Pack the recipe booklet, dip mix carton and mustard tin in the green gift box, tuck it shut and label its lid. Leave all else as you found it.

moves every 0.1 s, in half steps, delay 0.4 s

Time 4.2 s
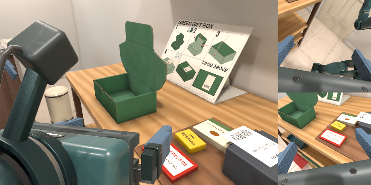C525 R493538307531534589595493469110e444586240 L401545378566544439445473421110e309572405

hold
B504501497
B513505488
B525510476
B537515465
B547518457
B554519451
B557520447
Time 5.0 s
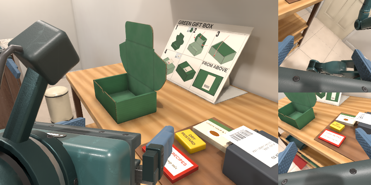C525 R495538307535534588594493466110e443586242 L405545381564544437442473423110e314572412

B558520447
B554520450
B549518455
B539514463
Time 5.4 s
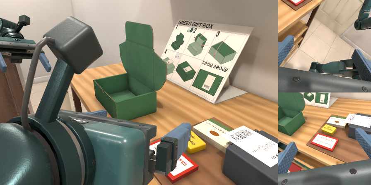C525 R502538310547534582588493452110e442586253 L424545396554544428431473432110e339572440

B529511472
B516506484
hold
hold
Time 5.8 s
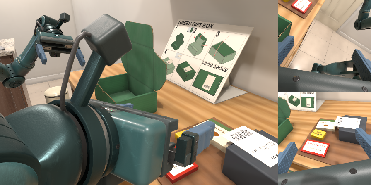C525 R510538312558534574580493441110e442586264 L444545408543544421423473443110e366572462

hold
hold
hold
hold
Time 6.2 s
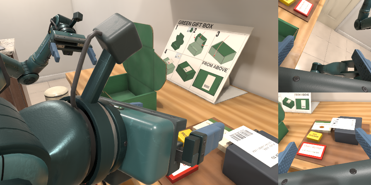C525 R511538311560534573579493439110e442586265 L448545409541544420421473445110e371572466

R502512517491488502478 L509496536514504504460
R503524536485474502500 L520492574528508505460
R503530542482470504500 L524490587531508506460
R501528542482470504500 L522490587533508507460
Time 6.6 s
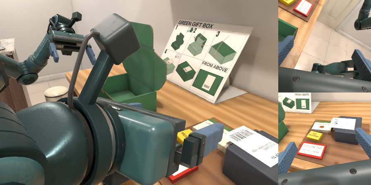C525 R511538311560534573579493439110e442586265 L448545409541544420421473445110e371572466

R502528540482470504500 L523490587533508507460
R502528540481470503500 L525490585533508507460e526422526
R502528540481470501500 L527490584533508507467e515408529
R502526538483470502500 L529490584531508506500e508404525
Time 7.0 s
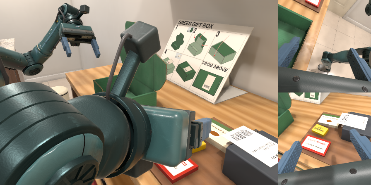C525 R511544320543545578590488457088e447581262 L453543427534562430419482444082e378560472

R502526538482470504500 L535490586530508506500e515408514
R502528538482470504500 L540490589528506505500e524412504
R502528538482472504500 L547492587524506502500e533424494
R500526537482472504500e524474494 L552492586524506502500e548432482
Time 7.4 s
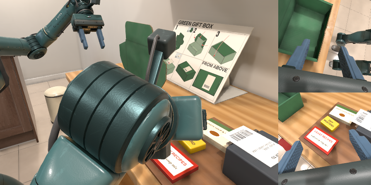C525 R512550328527555579596486478088e452576259 L458542443527578443416490446050e382547477

R500526537483470502500e545450502 L555492587524506504500e562440469
R502526538482470504500e551446503 L554494578520504503500
R505528535482472504500e552458516 L533500546514502502500
R505526535483470502500e551474534 L513500514
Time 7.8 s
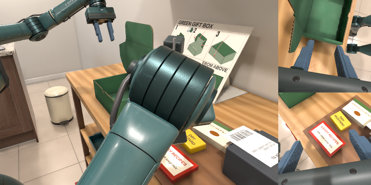C525 R512557337505567574599487504088e463565258 L468539465520589460413497450040e391524476

R503524534483470502500e551492551
R503526536483472502500 L502502499
R503528536481472503500
R504524532483472502500e539498562
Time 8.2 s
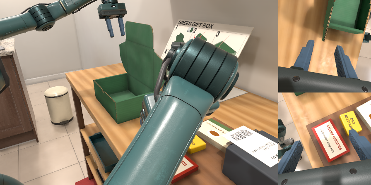C525 R513563345488577563596492528088e474556261 L475538476518593469412501452040e400516471

R503514519489482501500e522492533
Re508496510
hold
hold
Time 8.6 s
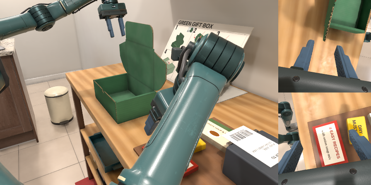C525 R514568352474584547587499549088e484556275 L476538476518593469412501452040e400517471

R498540501
R496578501500502500500
R496580499
R498566499501502498500
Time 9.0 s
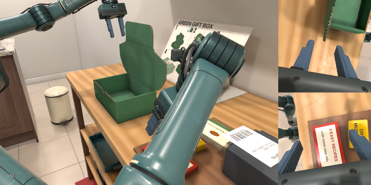C525 R514569353473585545586500551088e485556277 L476538476518593469412501452040e400517471

R500556500
R500548500
R500526500
hold
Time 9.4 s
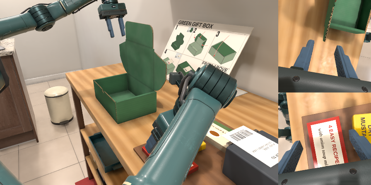C525 R513585353474585546586500550088e481560273 L476538476518593469412501452040e400517471

hold
R500500500500500500472
hold
hold
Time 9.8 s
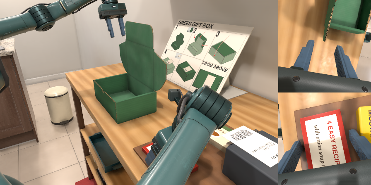C525 R513591353474585545586500550088e479562273 L476538476518593469412501452040e400517471

hold
hold
hold
R500496500
R500470500
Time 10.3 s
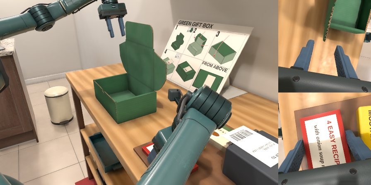C525 R513591353474585546586500550076e479562273 L476538476518593469412501452040e400517471

R499440502
R498422508
R496418515
R494418521
R494424523e527470524
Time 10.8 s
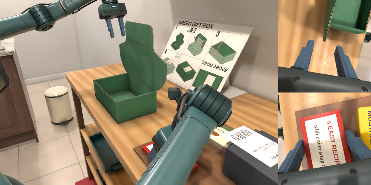C525 R513587353474585546587500550076e481560273 L476538476518593469412501452040e400517471

R494450513e518472511
hold
R500500500
hold
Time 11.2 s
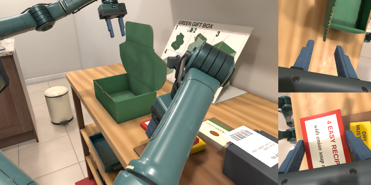C525 R512569356474585546587500550076e486555278 L476538476518593469412501452040e400517471

R498500508
R487500542500502500500
R475500580
R468500597500502500500
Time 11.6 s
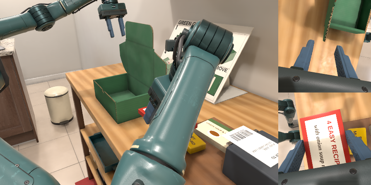C525 R512565357474585546587500550076e487553278 L476538476518593469412501452040e400517471

R466500598
R465500594500502500500
R462500595
R459500593502502501500
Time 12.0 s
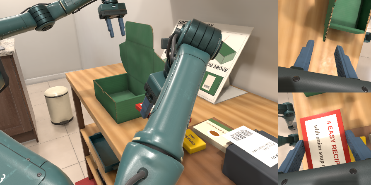C525 R508565369474585546587500549076e490555289 L476538476518593469412501452040e400517471

R455500592
R455500592
R453500591e492504583
R453502591
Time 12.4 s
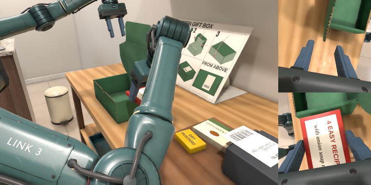C525 R500566390474585545587501549076e493557306 L476538476518593469412501452040e400517471

R453500591
R453500591
R457500584
R474500551
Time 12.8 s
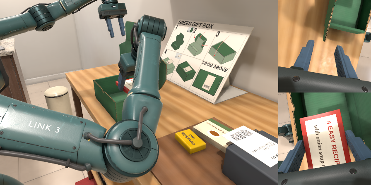C525 R490566411474585546588500548076e491557324 L476538476518593469412501452040e400517471

R492500516
R500500500
hold
R499506502
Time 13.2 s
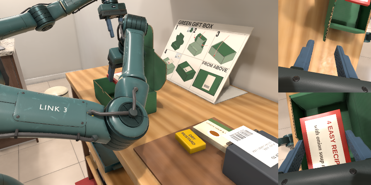C525 R480566429475585546588500548076e488554338 L476538476518593469412501452040e400517471

R497534510
R495566519
R494580523500502500500
R494578521e478538505
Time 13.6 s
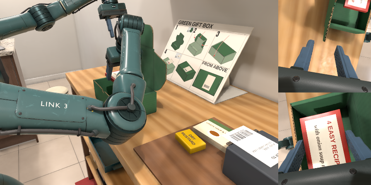C525 R480566430475585546588500548076e488555338 L476538476518593469412501452040e400517471

R496560514
R496546507
R499536502
R500532500
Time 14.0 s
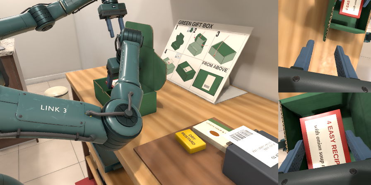C525 R479579433475585546588500548076e486559339 L476538476518593469412501452040e400517471

R502520499
hold
R500500500
hold
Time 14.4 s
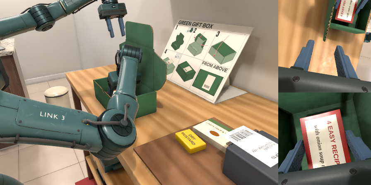C525 R478590435475585546588500548076e483565339 L476538476518593469412501452040e400517471

hold
hold
R500500500500500500512
hold
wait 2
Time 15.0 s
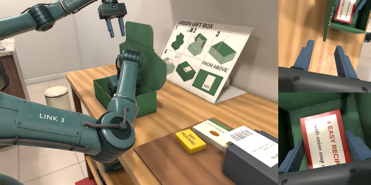C525 R478593435475585546588500547076e482566338 L476538476518593469412501452040e400517471

R500476500
R501432498
R504404493
R509398482
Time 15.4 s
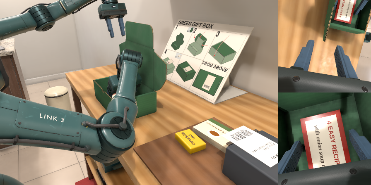C525 R478593435475585546588500547088e482566338 L476538476518593469412501452040e400517471

R519416461
R531440436e523484461
R542468418e520502439
R547488409
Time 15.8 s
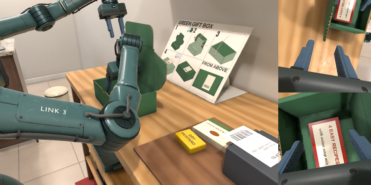C525 R479575434476585546588500547088e486558339 L476538476518593469412501452040e400517471

R548498405
R547500407
R549500408
R549502408
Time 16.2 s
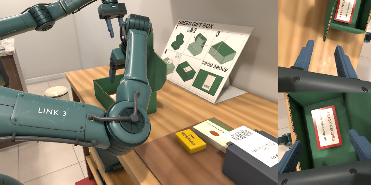C525 R488566417476585547588500547088e491556327 L476538476518593469412501452040e400517471

R556502413498498499504
R567502420496498499500
R579504430491498496500
R590504443486496492500
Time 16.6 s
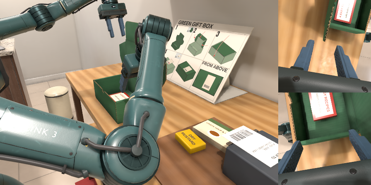C525 R498565396475585547588500547088e493557309 L476538476518593469412501452040e400517471

R595506455482496489500e517454507
R600508465482496489500e518452519
R603506469482496489500
R607506472480496489500
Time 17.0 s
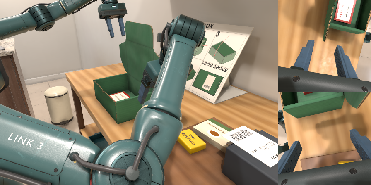C525 R515566381477588541587500549092e494552301 L476538476518593469412501452040e400517471

R602506475482496489500
R595506478485496488500
R582506480486496490500
R547502488489498493500
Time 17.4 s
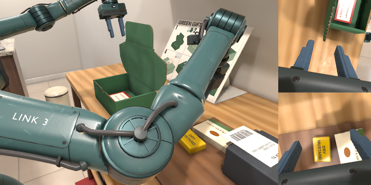C525 R538567373483594528586500552092e498541308 L476538476518593469412501452040e400517471

R515500498
hold
R501502502501500498500
hold
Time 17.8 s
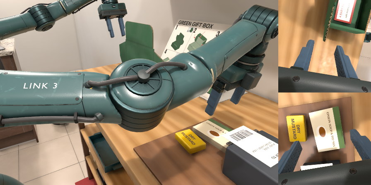C525 R554568368487597519584501554092e499531319 L476538476518593469412501452040e400517471

R497508503502500501500
R487542517507502504500
R480576530513502507500
R480584528513502507500
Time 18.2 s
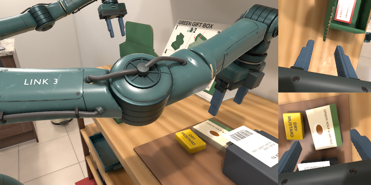C525 R554568369488598518584500554092e499531320 L476538476518593469412501452040e400517471

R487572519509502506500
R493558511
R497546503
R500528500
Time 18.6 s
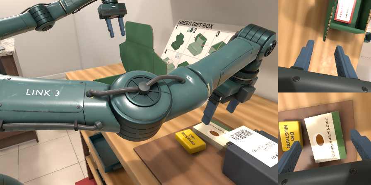C525 R551581373485596525585500553092e498540318 L476538476518593469412501452040e400517471

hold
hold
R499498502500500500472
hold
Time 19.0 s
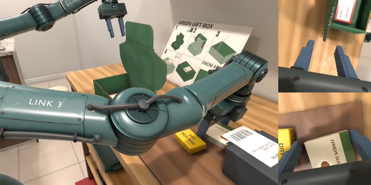C525 R550592375483595527585500553092e497544318 L476538476518593469412501452040e400517471

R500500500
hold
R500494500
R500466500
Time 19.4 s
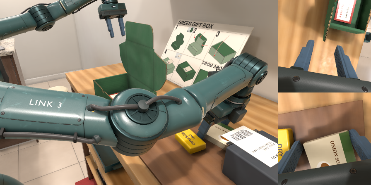C525 R550591375483595527585500553082e497544319 L476538476518593469412501452040e400517471

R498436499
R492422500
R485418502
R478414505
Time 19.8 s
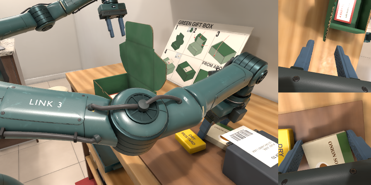C525 R550589375483595527585500553080e497543318 L476538476518593469412501452040e400517471

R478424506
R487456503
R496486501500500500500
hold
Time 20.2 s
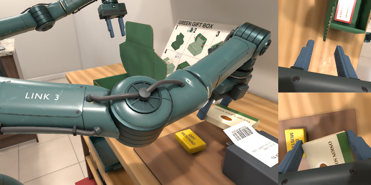C525 R547571376483595527585500553080e498537316 L476538476518593469412501452040e400517471

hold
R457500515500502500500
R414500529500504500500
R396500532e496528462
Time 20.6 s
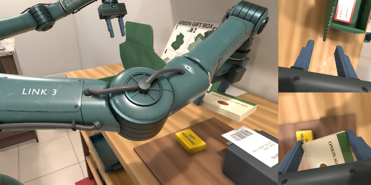C525 R545565376483595527585500553080e499535315 L476538476518593469412501452040e400517471

R396498532500504500500e495524474
R397500537e494524490
R398500541499504502500
R402500550499504502500
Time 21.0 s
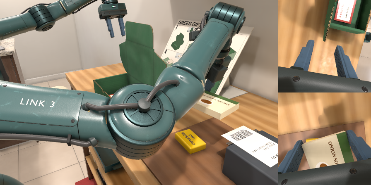C525 R530565381484595527586499551080e498540309 L476538476518593469412501452040e400517471

R409500561499504502500
R421502572
R428500582
R437500589
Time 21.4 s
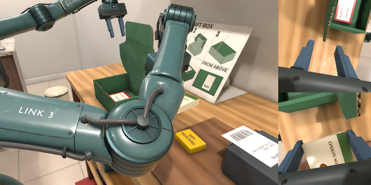C525 R508565390485595528588500548080e497545310 L476538476518593469412501452040e400517471

R444500593
R450502596
R451502599
R452504597
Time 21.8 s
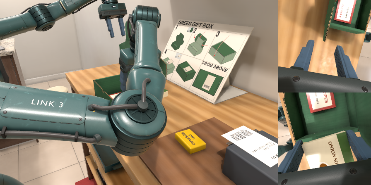C525 R494566405485595527588501547080e496545320 L476538476518593469412501452040e400517471

R453512593e458498582
R459542578e460510564
R470570560e467524539
R482580537502500501500
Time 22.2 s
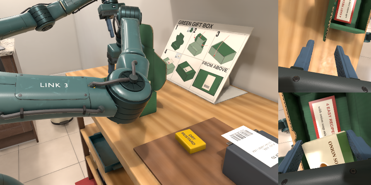C525 R483566426485595527588501547080e491543340 L476538476518593469412501452040e400517471

R490572520
R498560508
R499548502
R501526498
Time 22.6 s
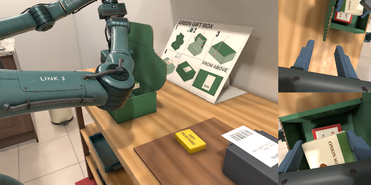C525 R474579443485595527588500548080e482546355 L476538476518593469412501452040e400517471

R501508498
hold
hold
R500500500500500500512
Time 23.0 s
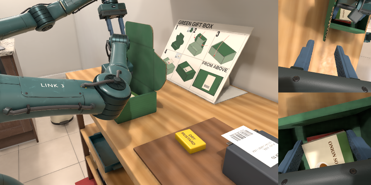C525 R474590443485595528588500548080e480551354 L476538476518593469412501452040e400517471

hold
hold
hold
R500474500
R502430499
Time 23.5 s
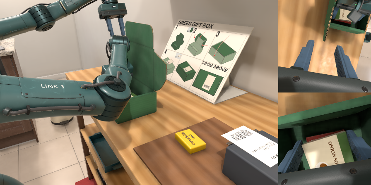C525 R474590443485595528588500548089e480551354 L476538476518593469412501452040e400517471

R508404486
R517404465
R530428442
R542460420e537500437
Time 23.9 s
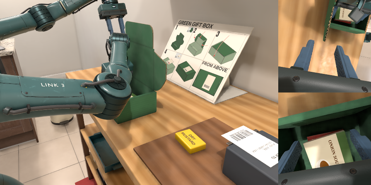C525 R474582443485595528588500547092e481547355 L476538476518593469412501452040e400517471

R550482406e538516421
R551496402
R549500401
R549502401
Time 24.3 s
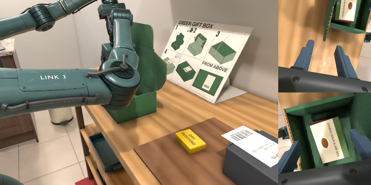C525 R480566432485595528588500547092e488542346 L476538476518593469412501452040e400517471

R551502400498500499500
R552504404
R549504416500506500505
R542504435502516499500
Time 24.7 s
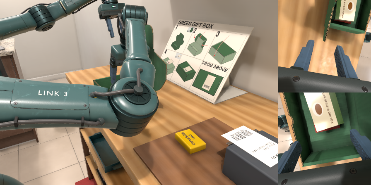C525 R491565410485595528588500547092e495545327 L476538476518593469412501452040e400517471

R532502457502526499500
R524502471504532499500
R520502478505536497500
R520502480507538498500
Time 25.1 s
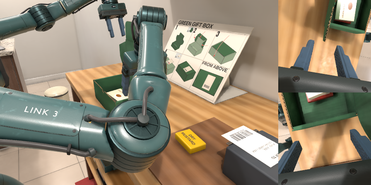C525 R501566392487594530591499542092e497546309 L476538476518593469412501452040e400517471

R520502478507538498500
R520502478507538498500
R520502478505538497500
R522502479504536499500
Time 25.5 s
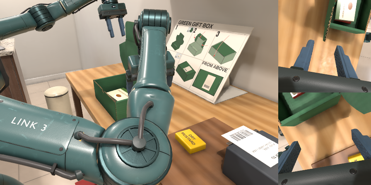C525 R505566387496593535598496521097e496547302 L476538476518593469412501452040e400517471

R522502479507538498500e491510479
R522502479507538498500e491510479
R522502479507538498500
R523502477507538498500
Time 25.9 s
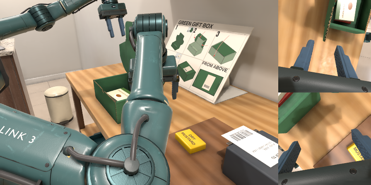C525 R511567382510592539599494488097e494548293 L476538476518593469412501452040e400517471

R521502477505538497500
R523502477505536497500
R522502479507536498500
R521502477507538498500
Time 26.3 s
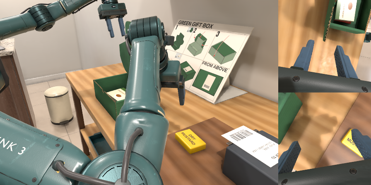C525 R515567377523589539591494460097e492550288 L476538476518593469412501452040e400517471

R521502477505538497500
R521502477505538497500
R521504475506536500500
R521502475507536498500
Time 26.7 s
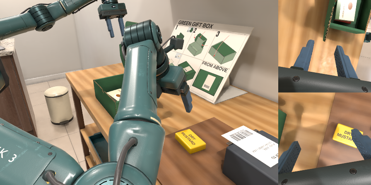C525 R520567372535587535576495435097e491550284 L476538476518593469412501452040e400517471

R521502475505538497500
R521502477505538497500
R515502481504528499500
R506502491502514501500
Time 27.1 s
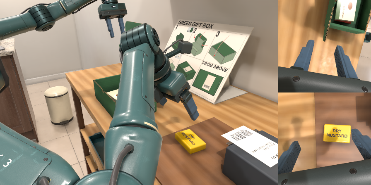C525 R525568366546585528555498417097e490551283 L476538476518593469412501452040e400517471

hold
R500500500
hold
R508522502
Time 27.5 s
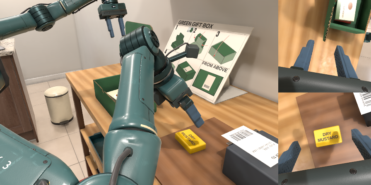C525 R528568362551583520536500407097e490551283 L476538476518593469412501452040e400517471

R522560510500498500500
R527580513
R520574510
R511564505
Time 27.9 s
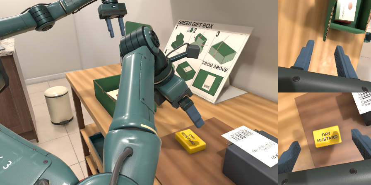C525 R529570363551583520536500407097e490552283 L476538476518593469412501452040e400517471

R504554501
R500540500
R500518500
hold
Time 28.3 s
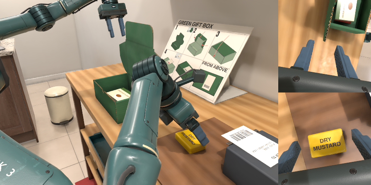C525 R533585364551584520537500407097e488556283 L476538476518593469412501452040e400517471

hold
R500500500500498500462
hold
hold
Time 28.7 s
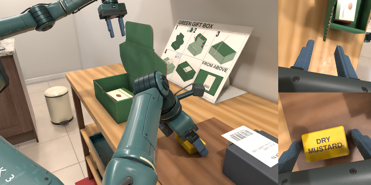C525 R533591365551583520537500407097e486559282 L476538476518593469412501452040e400517471

hold
hold
hold
R500482500
R500454500
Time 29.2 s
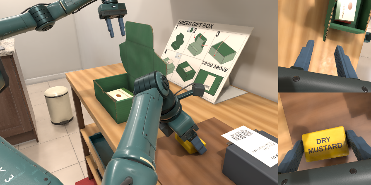C525 R533591365551583521538500408075e486559282 L476538476518593469412501452040e400517471

R497430503
R490422506
R483418510
R480414511
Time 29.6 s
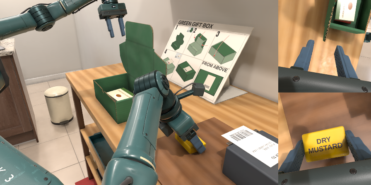C525 R533589365551584521538500408074e487557282 L476538476518593469412501452040e400517471

R483436510
R492470506
hold
R501500498
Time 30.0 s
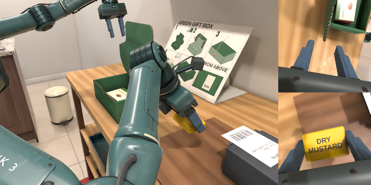C525 R531571366551583521538500408074e491552287 L476538476518593469412501452040e400517471

hold
R497500503501492498500
R491502510501478498500
R484500512500466500500
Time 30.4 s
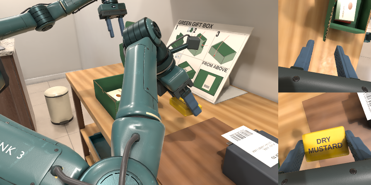C525 R529565367551584521538500407074e492551288 L476538476518593469412501452040e400517471

R484500512500462500500
R484500514500462500500
R484500514500464500500
R482500514500464500500
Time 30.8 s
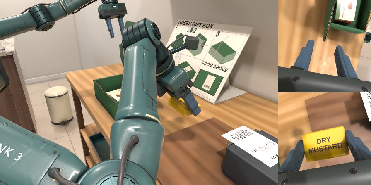C525 R528565368549583526548500412074e491551286 L476538476518593469412501452040e400517471

R482500512500464500500
R484500512502464501500
R484500512502462501500
R484498512500462500500
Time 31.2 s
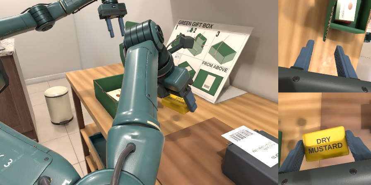C525 R524565372540583539571499429074e490550282 L476538476518593469412501452040e400517471

R482498512500464500500
R482500514500464500500
R482502512500464500500
R482500512500462500500
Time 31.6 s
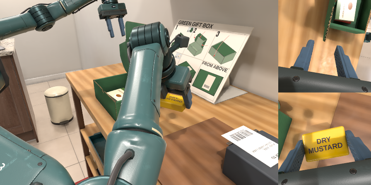C525 R520565374527583549588500452074e489550281 L476538476518593469412501452040e400517471

R484500512500464500500
R484500512500464500500
R483500510500464500500
R483500510500464500500
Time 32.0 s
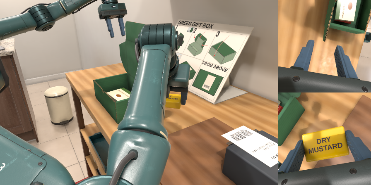C525 R517565377513583554597500478074e490550282 L476538476518593469412501452040e400517471

R483500510500462500500
R485500510500462500500
R485500510500464500500
R483500510500466500500
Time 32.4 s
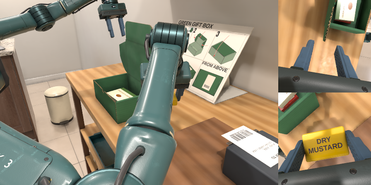C525 R513565379497583555600500505074e491551285 L476538476518593469412501452040e400517471

R482500512500466500500
R473500530500474500500
R454500558500486500500
R444500580
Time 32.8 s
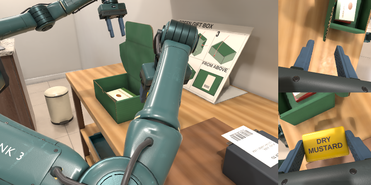C525 R509565382482583553594500533074e493551291 L476538476518593469412501452040e400517471

R445500591
R451500592
R453500593
R452502595
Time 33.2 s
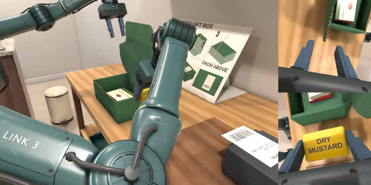C525 R503566389473583549588500548074e494552298 L476538476518593469412501452040e400517471

R452502595
R454514589
R458538580
R469556562
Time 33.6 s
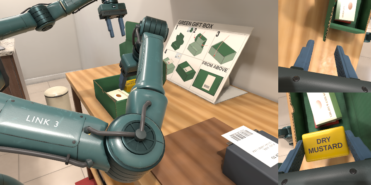C525 R490566412474583549588500548074e494552320 L476538476518593469412501452040e400517471

R482564537
R492562516
R499552504
R500536500
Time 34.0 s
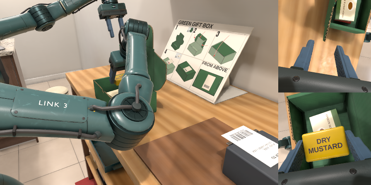C525 R482570429474584548588500548074e491552333 L476538476518593469412501452040e400517471

hold
R501504498
hold
hold
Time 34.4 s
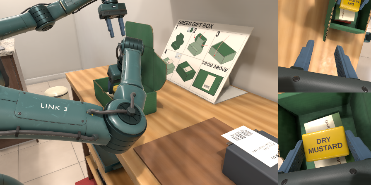C525 R479584434474583549588500548074e488558335 L476538476518593469412501452040e400517471

hold
R500498500499500502513
hold
hold
hold
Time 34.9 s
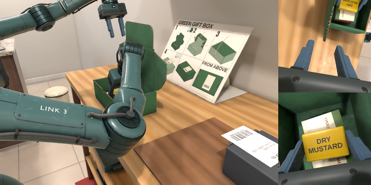C525 R479585434474583549588499548074e488558334 L476538476518593469412501452040e400517471

R500494500
R501454496e505486503
R505412489501500498473e514466504
R515400469e522458489
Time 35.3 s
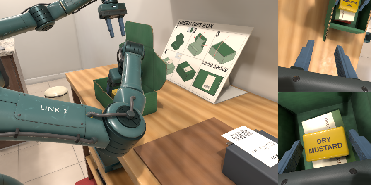C525 R479585434473583549588500548087e488558335 L476538476518593469412501452040e400517471

R526412447
R538430427
R541446416
R543456410
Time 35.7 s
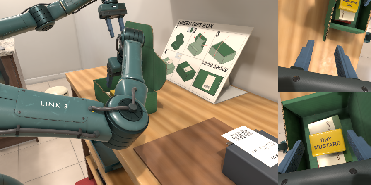C525 R480572432474583549588499548077e489555335 L476538476518593469412501452040e400517471

R547458409
R552460412
R561462417500500500480
R577464436505500503500
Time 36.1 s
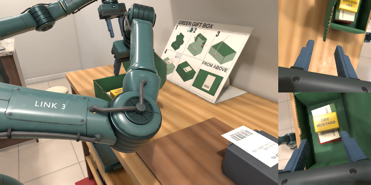C525 R489556413474583549588499547060e495547321 L476538476518593469412501452040e400517471

R590468456511500507500
R601474479516500508500
R600480496516500508500
R563490504511500505500
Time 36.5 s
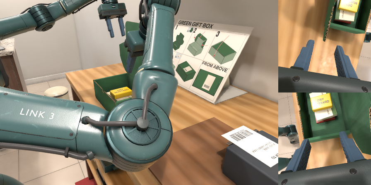C525 R503547396473582551588499547046e497543308 L476538476518593469412501452040e400517471

hold
R501500502
hold
R499506504500500500486 L503506497500500500486
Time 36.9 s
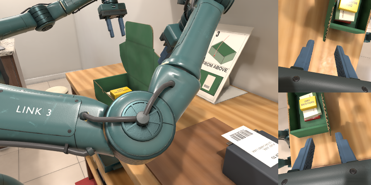C525 R522543393468574559588500547040e498540310 L476538476518593469412501452040e400517471

R490530520 L509534482500502500500
R483554539500498500500 L517564465
R480558544 L519572468
R482546537 L512562476
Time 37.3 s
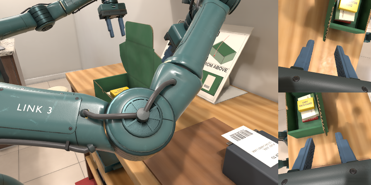C525 R522543393469574559588499547037e498540310 L476539476518593469412501452037e400517471

R489526520 L506536487
R496508507 L501512496
hold
R500500500500500500474 L500500500500500500474
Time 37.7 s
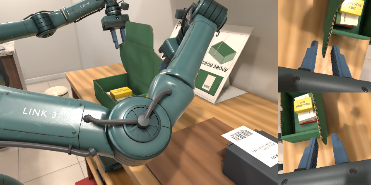C525 R518554401468574559588499548026e497546313 L479552469518593469412501453026e399525472

hold
hold
hold
hold
hold
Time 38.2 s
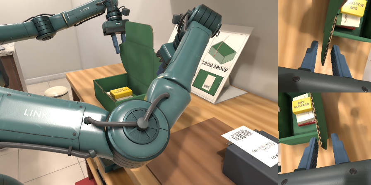C525 R517556402468574559588499548021e496546313 L480554469518593469412501453020e399526472

hold
hold
R495500497500516500500 L495498497500486500500
R487500494500532500500e493522463 L491498494500470500500
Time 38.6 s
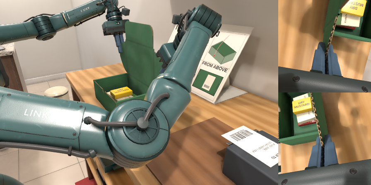C525 R517556402468574559588499548002e496546313 L480554469518593469412501453002e399526472

R483500493500536500500 L488498491500464500500
R483500493500534500500 L490500491499464502500
R483500495500536500500 L490500491499464502500
R482500497500536500500 L490500491499464502500
R482500499500536500500 L490500489499464502500
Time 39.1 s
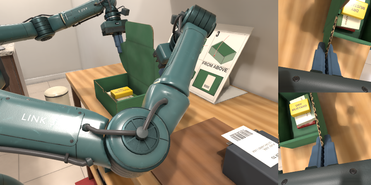C525 R516555402478574563594499534002e495550307 L478554468523593472420502440002e394528475

R484500500500534500500 L492500490499464502500
R483500502500534500500 L492500490499464502500
R483500502500536500500 L493500488499464502500
R482500504500536500500 L495500488499464502500
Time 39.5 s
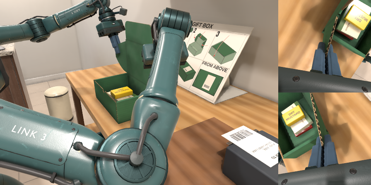C525 R512555401496574567600499507002e494551301 L476554466530593478439501421002e388529477

R484500504500536500500 L495500486499464502500
R484500506499534502500 L495500486499464502500
R484500506500534500500 L495500486499464502500
R482502506503536495500 L493502486501464496500
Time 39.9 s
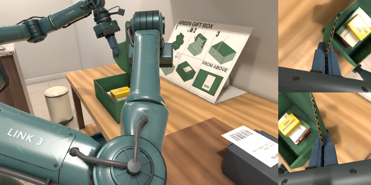C525 R508555401514574566598499480002e494552300 L475554464535593487462501407002e385530479

R478504505506536491500 L492504483504464491500
R478506505509534490500 L490506483505464489500
R478508505509534490500 L492506483503464488500
R480508507511536490500 L494508484501464488500
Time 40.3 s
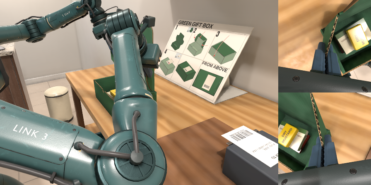C525 R505556402532573560589499455002e494553305 L474554461538593497489501401002e384530479

R479508509511536490500e501496542 L494508484501464488500
R481510509513534491500e506476541 L494508482501464488500
R483510510512534493500e507470543 L496508482499464487500
R485510510512534493500e503470550 L496508482499464487500
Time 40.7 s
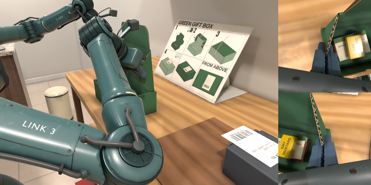C525 R501557403550567554576496435002e493555310 L472555457545589509513504401002e381531480

R485512510514532493500e502468548 L496510484500468485500
R484516504514520487500e507460529 L493514488505480481500
R482520497514506479500e515428514 L488518491510492478500
R483524495514500477500e515394521 L483520493512500476500
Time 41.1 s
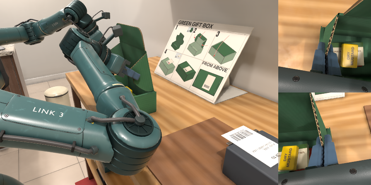C525 R496559405570557542552498415002e494550323 L471557453551583525542501409002e383533479

R483526495514498479500e504378538 L483522493512500476500
R485528494512498478500e484390562 L487522494514500477500
R489528493512500478500e470414573 L489522493514500479500
R493524494508500486500e472450557 L493518496510500486500
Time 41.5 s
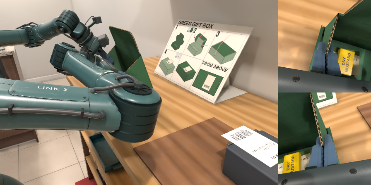C525 R493562406582541539542502409002e497535329 L469560450561571536553497415002e379537480

R495518497504500493500e480476538 L497512497504500493500
R497516497503500497500e484484529 L499510496503500495500
R497516497503502497500e485492527 L505508483503502495500e515460506
R497516497503502497500e485498525 L506508479502504494500e528398510
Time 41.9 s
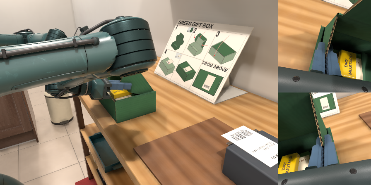C525 R491566405588520543543504410002e492516342 L466564449573554542552496415002e374543480

R494516498503500497500e488498524 L500508494503502495528e528372510
R493512502501498498500e489500518 L494506507502500499500e514402502
L496502509e502456499
Le498484501
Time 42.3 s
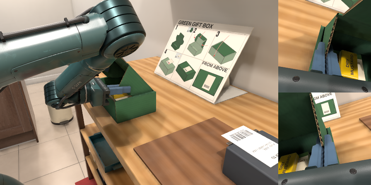C525 R491568404590513542542504409002e488513348 L466566447576548544552495415003e376534481

hold
hold
L499500502
L484484498497504510500
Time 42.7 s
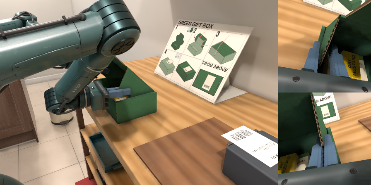C525 R490569404590509543542505409002e487513351 L465567448577545545552495415028e378522481

L461464492494508523500
L454454494493516527500
L460456504492524523500
L468460518494530515500
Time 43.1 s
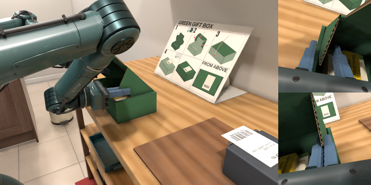C525 R490569404590509543542505410002e487513351 L465567448577547544552496414030e376520481

L474462526496534509500
L480466530494536507500
L484466529494536507540
L492464529496536507540
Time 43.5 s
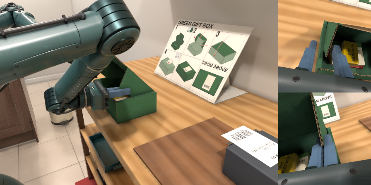C525 R490569404590509543542505410002e487513351 L456558448572560534542500409030e364514482

L501462529496536507540
L513460528497538510540
L528458528499538510500
L540462521501536511500e548470505
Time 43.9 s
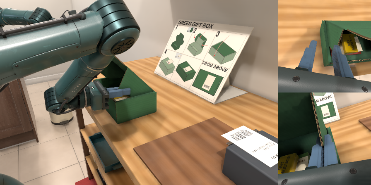C525 R490569404590509543542505410002e487513351 L451549454574567509514498401038e341515480

L547466510501536511500
L545472495502538509500
L540484484502538509500
L536490472502536509500
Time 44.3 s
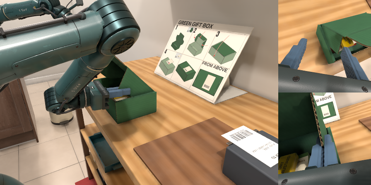C525 R490569404590509543542505410002e487513351 L455541461569572488487496401074e346511481

L533494463502534509500
L530498456504536509500
L529502452504536509500
L530504450502534509500
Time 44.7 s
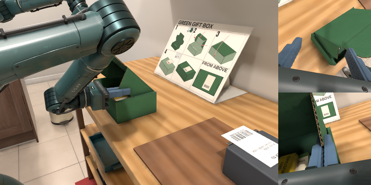C525 R490569404590509543542504410002e487513351 L464536460559576473464495407083e357508481

L530504450502536509500
L530502450502536509500
L528502449502534509500
L527502451502536509500e576488462
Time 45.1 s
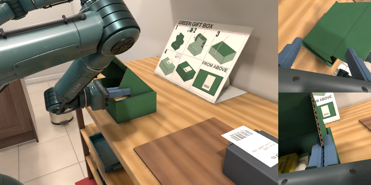C525 R490569404590509543542504410002e487513351 L471535449542581460438493422083e376505478

L527502453504534509500
L521502466502524507500
L510502486
hold
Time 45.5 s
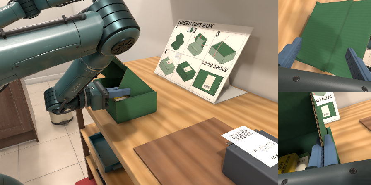C525 R490569404590509543542504410002e487513351 L477536440526584453422490439083e389505474

hold
L482516491
L463532482
L459540483
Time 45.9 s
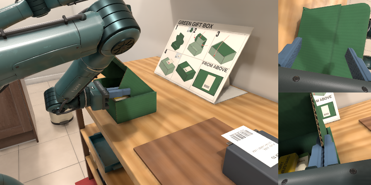C525 R490569404590509543543504410002e487513351 L481536433513586450413486453083e400503467

L465544483
L474552487
L487560493
L502564501499500504500
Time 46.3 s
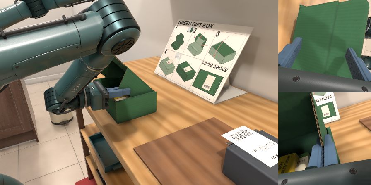C525 R490569404590509543543504410002e487513351 L476540430513586450413486453082e394505472

L513564507498500506500
R500500500 L522552512499500504500
L526540513499500504500
L525530515498500506500
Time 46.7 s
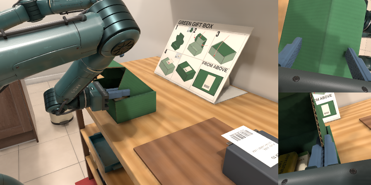C525 R490570404590510543543504410002e487514351 L472551428513585450413486453083e392510474

L523526514496500509500
L516516508
L507510504499500502500
hold
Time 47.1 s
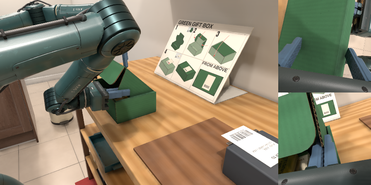C525 R490570404590510543543504410002e487513350 L476560430509585448414480453083e397515472

hold
R500500500500500500514
hold
hold
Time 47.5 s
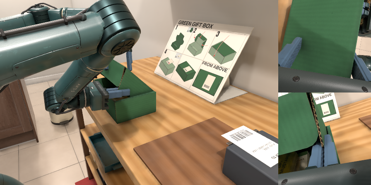C525 R490570404590511543543504410002e487513350 L478562431506584446414476454083e400516471

hold
R489498495e494492509
R467494483e478478527
R451492475500498500500e448454555
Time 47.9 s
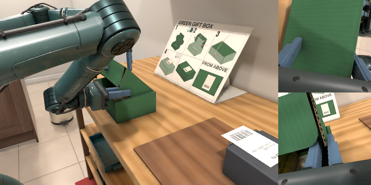C525 R490569404590511543543504410016e487513350 L478562431506584446414476454083e400516471

R446492471e423436571
R464478474496504507500e441428536 L500510500506498493500
R492456477490508520500e490420466 L495518497511498482500
R510444478487510532500e525416415 L491524495515500473500e455492523
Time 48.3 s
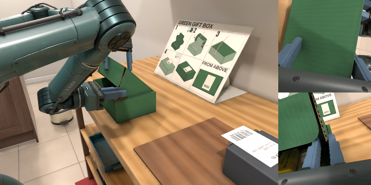C525 R483568400589511544544505410016e481508357 L478562431506584446414476454083e400516471

R517444482486510536500e532424395 L491526495518500470500
R527450484489506534520e531440382 L491528496518500470500
R541456484491502535500 L492530498516500471500
R558464484495496534500 L492524498512500478526
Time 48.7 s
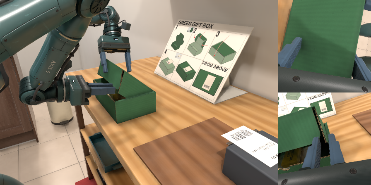C525 R479560395589525539539505408016e477491353 L477565431516586452412490453084e394515474

R578474488501492535500 L491514496
R590482489503492536500 L493508496
R596486488501492535500e513530373 L494506498
R598490491500490537500e506532400 L490504497
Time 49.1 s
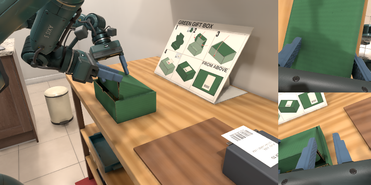C525 R488550392579550535536509407036e484481324 L475570430535585462413515453088e385515478

R596492498502488538500e505532433 L489502495
R583496508509494529500e509530467 L491508496
R571496515518506519500e510526486 L493516496
R557498517524516511500e511524497 L491524496499500502500
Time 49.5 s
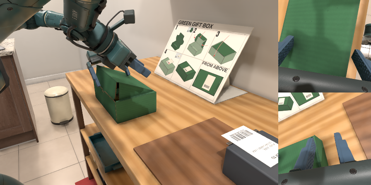C525 R509547389559569541537521410036e488488296 L473571429536585462413516453110e384515478

R553498520530520506500e510522501 L493528496
R552500522531522506500 L495530497
R552502524530522506500 L496528499
R551502528530522506500 L498520499
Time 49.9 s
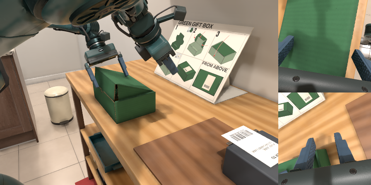C525 R525546391549573548530538412036e490493292 L472572428537585463413517453110e383516479

R548502529530522504500
R550502530532522504500 L499488502499500504470
R551504528531522506500e513526522 L501452504
R549504527531522506500e512524526 L511426513497494503460
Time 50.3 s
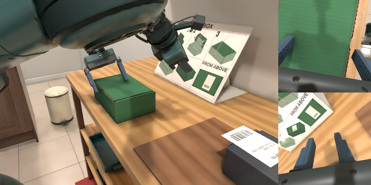C525 R536546396554563555514558420036e493499294 L471576428537585462413517453110e383518479

R549500527530522504500 L519430528493486504460
R551502528530522504500 L529442545488480505460
R551504528530522506500 L537454557486476507460
R549504525531522506500 L540458560484474506460
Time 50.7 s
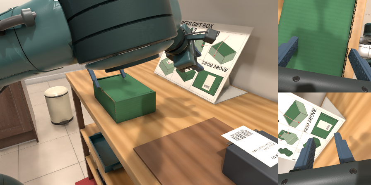C525 R547547403561552559499576435036e496505299 L472568429536585462414515451086e382514479

R549502525532522504500 L540460560484474506460
R549502525530522504500e507560535 L531470548488480505460
R551502526530522506500e504572538 L515486523495490503460e507492496
R552502524531522506500e501574544 Le501490498
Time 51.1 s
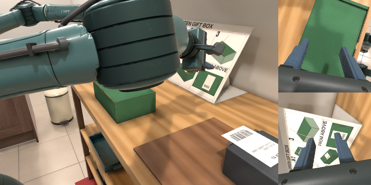C525 R558547409569541559486588455036e498513305 L479556441539583460423505436050e384512478

R550500522532522504500e495568548 L500500500
R539504519524518504500e491554541
hold
R504498501502502499500
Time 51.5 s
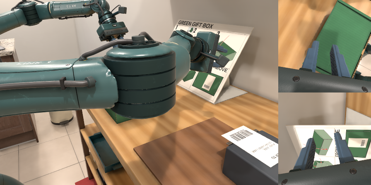C525 R569548414577531555476595479036e499528314 L483552447541582460430500429014e386511477

hold
R500500500
R495502488498492501500
R484504465495480505500e504504439
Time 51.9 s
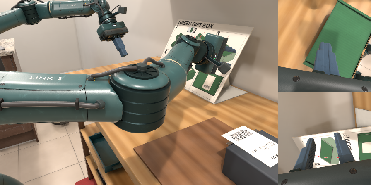C525 R574548416581527552474596491036e498534320 L483552447541582460430500429000e386511477

R477504446492472506500
R474506441492468508500
R474508443492466508500
R472508443490464508500
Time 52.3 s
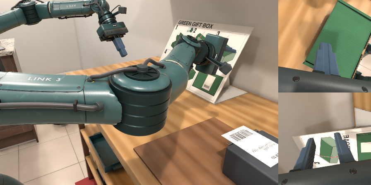C525 R573549413577529557473595488036e499535314 L483552447541582460430500429000e386511477

R472508443491466510500e489470433
R476506444491468510500e486494443
R479504455494474507500e488510458
R487502478498486501500e495510480
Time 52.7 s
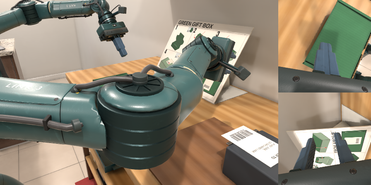C525 R567550400559537571472593475036e498529296 L483552447541582460430500429000e386511477

R495500495500494500500e499504496
Re501502502
hold
hold
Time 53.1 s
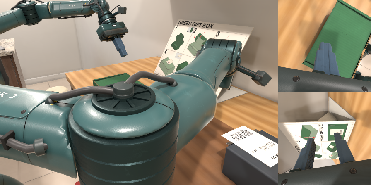C525 R563551391545543579473590466036e496529287 L483552447541582460430500429000e386512477

hold
hold
R498498501
R492492506506498500500
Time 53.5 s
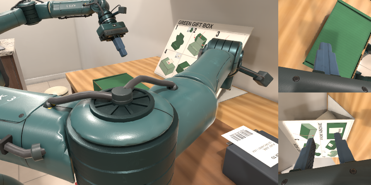C525 R563551391544543579473590466036e496529287 L483552447541582460430500429000e386511477

R485484510513494497500
R477476515520492495500
R473464516527492493500
R470452513535494493500
R470442504540496490500e488516474
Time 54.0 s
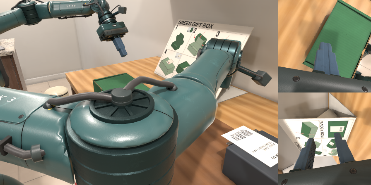C525 R561549392543539582475592470036e495530286 L483552447541582460430500429000e386511477

R473434491544502489500e487516472
R481430476546510490500e483520469
R489430462546518491500e482522468
R496434443543526493500e480524468
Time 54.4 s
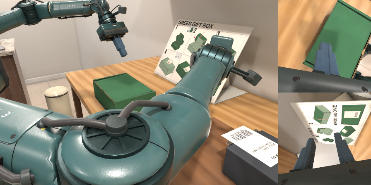C525 R555539395540514590482598492036e494534282 L483552447541582460430500429000e386511477

R507446425538536496500e477520463
R513462412531544500500e476516465
R517480403523550506500e475510462
R517504397513552512500e474506464
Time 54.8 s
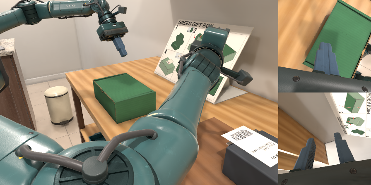C525 R553525386552482583490596527036e490538274 L483552447541582460430500429000e386511477

R511526395502554517500e474502464
R502542397492552523500e475500469
R494554405485548527500e478500473
R484562411477544531500e480492474
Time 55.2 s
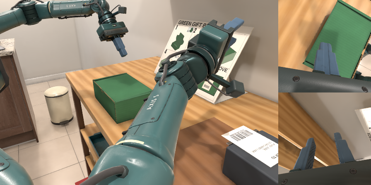C525 R556520365578472556500589545036e484540266 L483552447541582460430500429000e386511477

R474564419473538532500e481490476
R467560429471532530500e484494481
R465556439472526528500e487494486
R464550449472520526500e489492487
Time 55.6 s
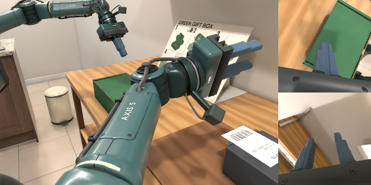C525 R555530346595490528499593537036e480539260 L483552447541582460430500429000e386511477

R469538461478514521500e492494492
R475528471483510516500e495498497
R484516481489506511500
R492508490
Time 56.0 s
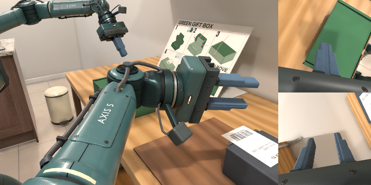C525 R547543331599516506484597518036e476537256 L483552447541582460430500429000e386511477

R499502498498502501500
hold
hold
hold
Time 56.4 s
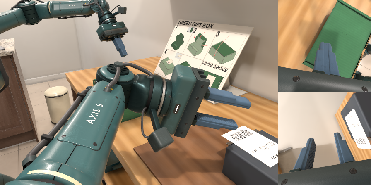C525 R542548326596527497474596508036e474535253 L483552447541582460430500429000e386511477

R495516519502486492496
R490534537504472486500
R487540542504466486500
R486540544504466486500
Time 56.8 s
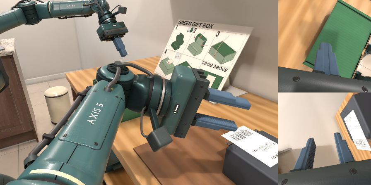C525 R542548326596527497473596508036e475536254 L483552447541582460430500429000e386511477

R489540543504466486500
R489546541504468486500
R496560530504478485500
R506572522505488483496
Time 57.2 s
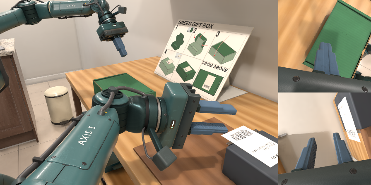C525 R540555333597518516481598505032e472535252 L483552447541582460430500429000e386511477

R522558520504494486500
R533534517504498493500
R540514515
R538504514
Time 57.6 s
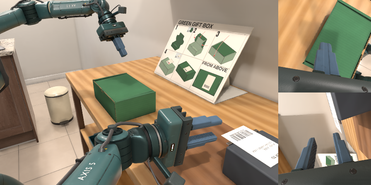C525 R539569341593504536493600505028e471542253 L483552447541582460430500429000e386511477

R522500510
hold
hold
R501498498500500500472
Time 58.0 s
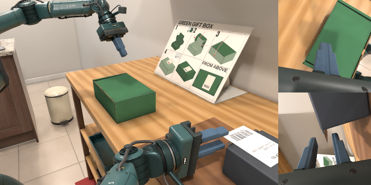C525 R547574345593501537497600507028e473550257 L483552447541582460430500429000e386511477

hold
R500500500
hold
hold
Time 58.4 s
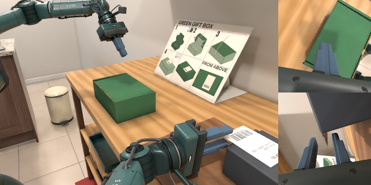C525 R548574346593501537496600507028e473550258 L483552447541582460430500429000e386511477

hold
hold
hold
R497478503
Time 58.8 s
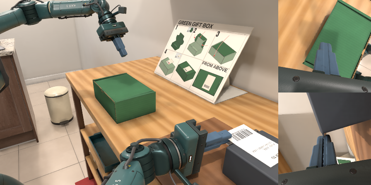C525 R548573345593501537497600507000e473550258 L483552447541582460430500429000e386511477

R494454509
R489430518
R484424523498498499500
R472444534499484502500
R461476546503470505500
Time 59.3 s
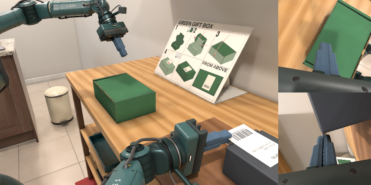C525 R548570346593501537496600507000e474548257 L484552447541582460430500429000e386511477

R453492554503464505500
R447498558503462505500
R445498558502462507500
R443498557502462507500
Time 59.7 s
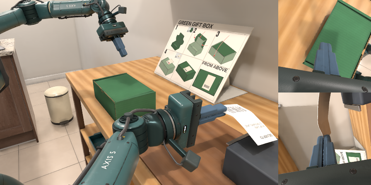C525 R543558352589502545494600506000e474544256 L483552447541582460430500429000e386511477

R444496555500462506500
R444498555500462506500
R444498555502462507500
R444498555502462507500
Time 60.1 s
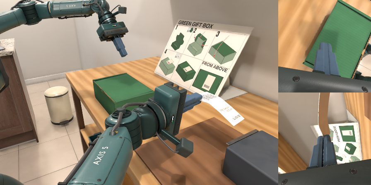C525 R533557363576505565489599506000e474543255 L483552447541582460430500429000e386511477

R444498554503464505500
R442498553503462505500
R442496553502462507500
R441496552502462507500
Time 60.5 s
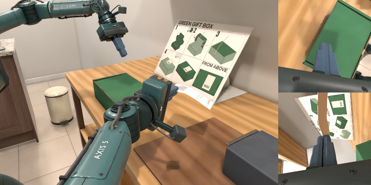C525 R519557377551507586481598503000e476545258 L483552447541582460430500429000e386511477

R443498551500462506500
R441498551500462506500
R443498549502462507500
R442498547502462507500
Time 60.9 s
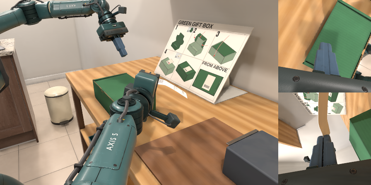C525 R507556389525507597477597499000e480546264 L483552447541582460430500429000e386511477

R442496547500464506500
R444496547500464506500
R442498549502462507500e524514564
R447498544502466507500e519516561
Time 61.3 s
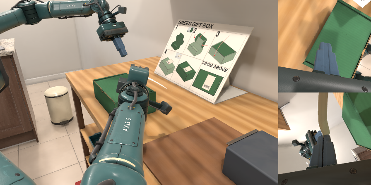C525 R494556401496506600473596493000e487545273 L483552447541582460430500429000e386511477

R469498525501478504500e511508538
R490498508
hold
hold
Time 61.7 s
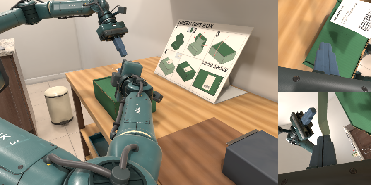C525 R481555411468504595471595486000e493547286 L483552447541582460430500429000e386511477

R507532504500504500500 L514520462500506500500
R513560506 L528538425500510500500
R512560503500504500500 L535550406500510500500
R502542501 L532552418500510500500
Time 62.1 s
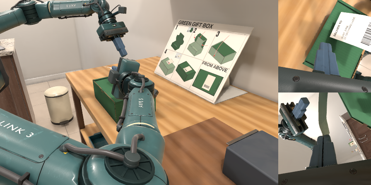C525 R479555413462504592471594484000e493547288 L483552447541582460430500429000e386511477

R494532498 L519556445
R494528498 L509558475
R496518499 L502548492
L501530498
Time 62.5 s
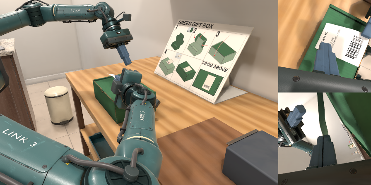C525 R481565414464504593470594485000e491554289 L489561431538582457425500434000e396514473

L500522500
L500520500
L500514500
R500500500500500500514
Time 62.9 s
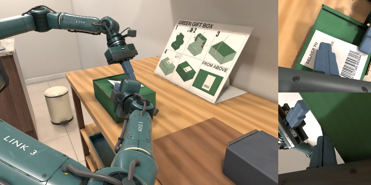C525 R479570414464504593471594485000e490556289 L491571426537582456424500435000e399519472

R500494500
R501486496
R508486477
R516490457
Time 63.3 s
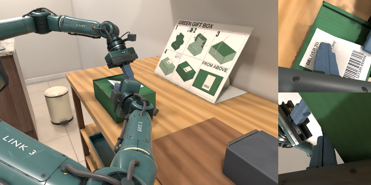C525 R480570414465504593471594485000e490556289 L491573426538581456424500435000e399520472

R522494450
R519494453
R512498472
hold
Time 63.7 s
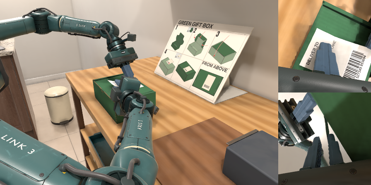C525 R481568410465504593471594485014e489554284 L491573426538581456424500435000e399520472

hold
hold
hold
hold
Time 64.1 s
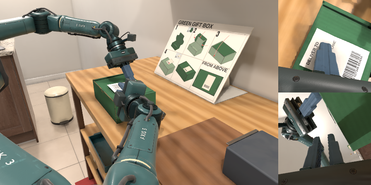C525 R484567402465504593471594485014e488552279 L491573426538581456424500435000e399520472

R516490471500500500540 L484492492
R529480444500500500540 L469478484
R533476430500500500540 L466482481e477476510
R533478432500500500535 L469504484
R534480435 L481520493
R531480438 L494524498
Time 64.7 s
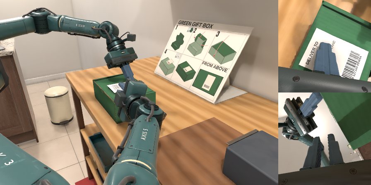C525 R486565398465504594471594485021e486549274 L489572425537582456424500435000e396518473

R519486460 L500516500
L499506498
L484490490
L468476481
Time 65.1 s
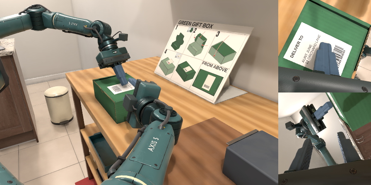C525 R493560383465504594471594485057e482543264 L483574422537582456424500435000e394517474

L464482480
L467506483
L482522491
L495524497500502500500
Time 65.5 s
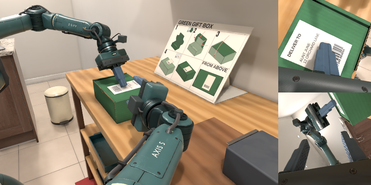C525 R495559380465504594470594485060e481542263 L481572421537582456424500435000e392515475

L498516499
hold
hold
hold
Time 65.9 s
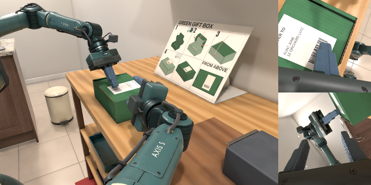C525 R495559380465504594471594485060e481542263 L476574418537582456424500435000e389516476

L495468511499500502540
L489432526499500502540
L483420549500500500540
L474432568500500500540e449478513
L471440577500500500539
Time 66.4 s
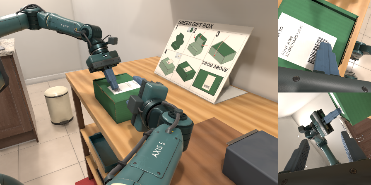C525 R495559380465504594471594485060e481542263 L475574418537582456423500436000e388515477

L471442577
L471444577
L473448571
L482470543
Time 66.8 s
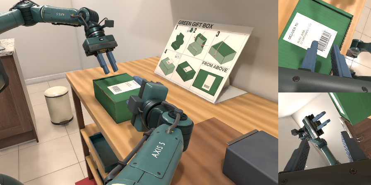C525 R495559380465504594470594485060e481542263 L472560428537582456424500435030e381511479

L494490515
hold
hold
hold
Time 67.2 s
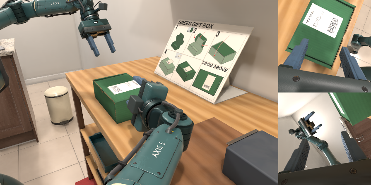C525 R495559380465504594471594485060e481542263 L465546446537582456424500435060e370510481

hold
hold
hold
hold
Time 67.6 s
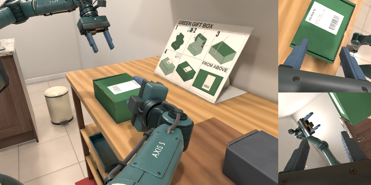C525 R495559380465504594471594485060e481542263 L465546446537582456424500435060e370510481

hold
hold
hold
hold
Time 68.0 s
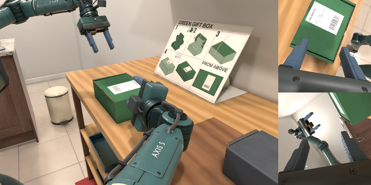C525 R495559380465504594471594485060e481542263 L465546446537582456424500435060e370510481

hold
hold
hold
hold
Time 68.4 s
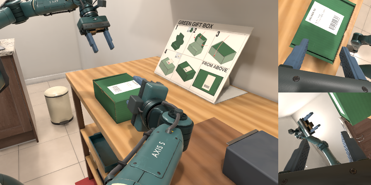C525 R495559380465504594471594485060e481542263 L465546446537582456424500435060e370510481

done
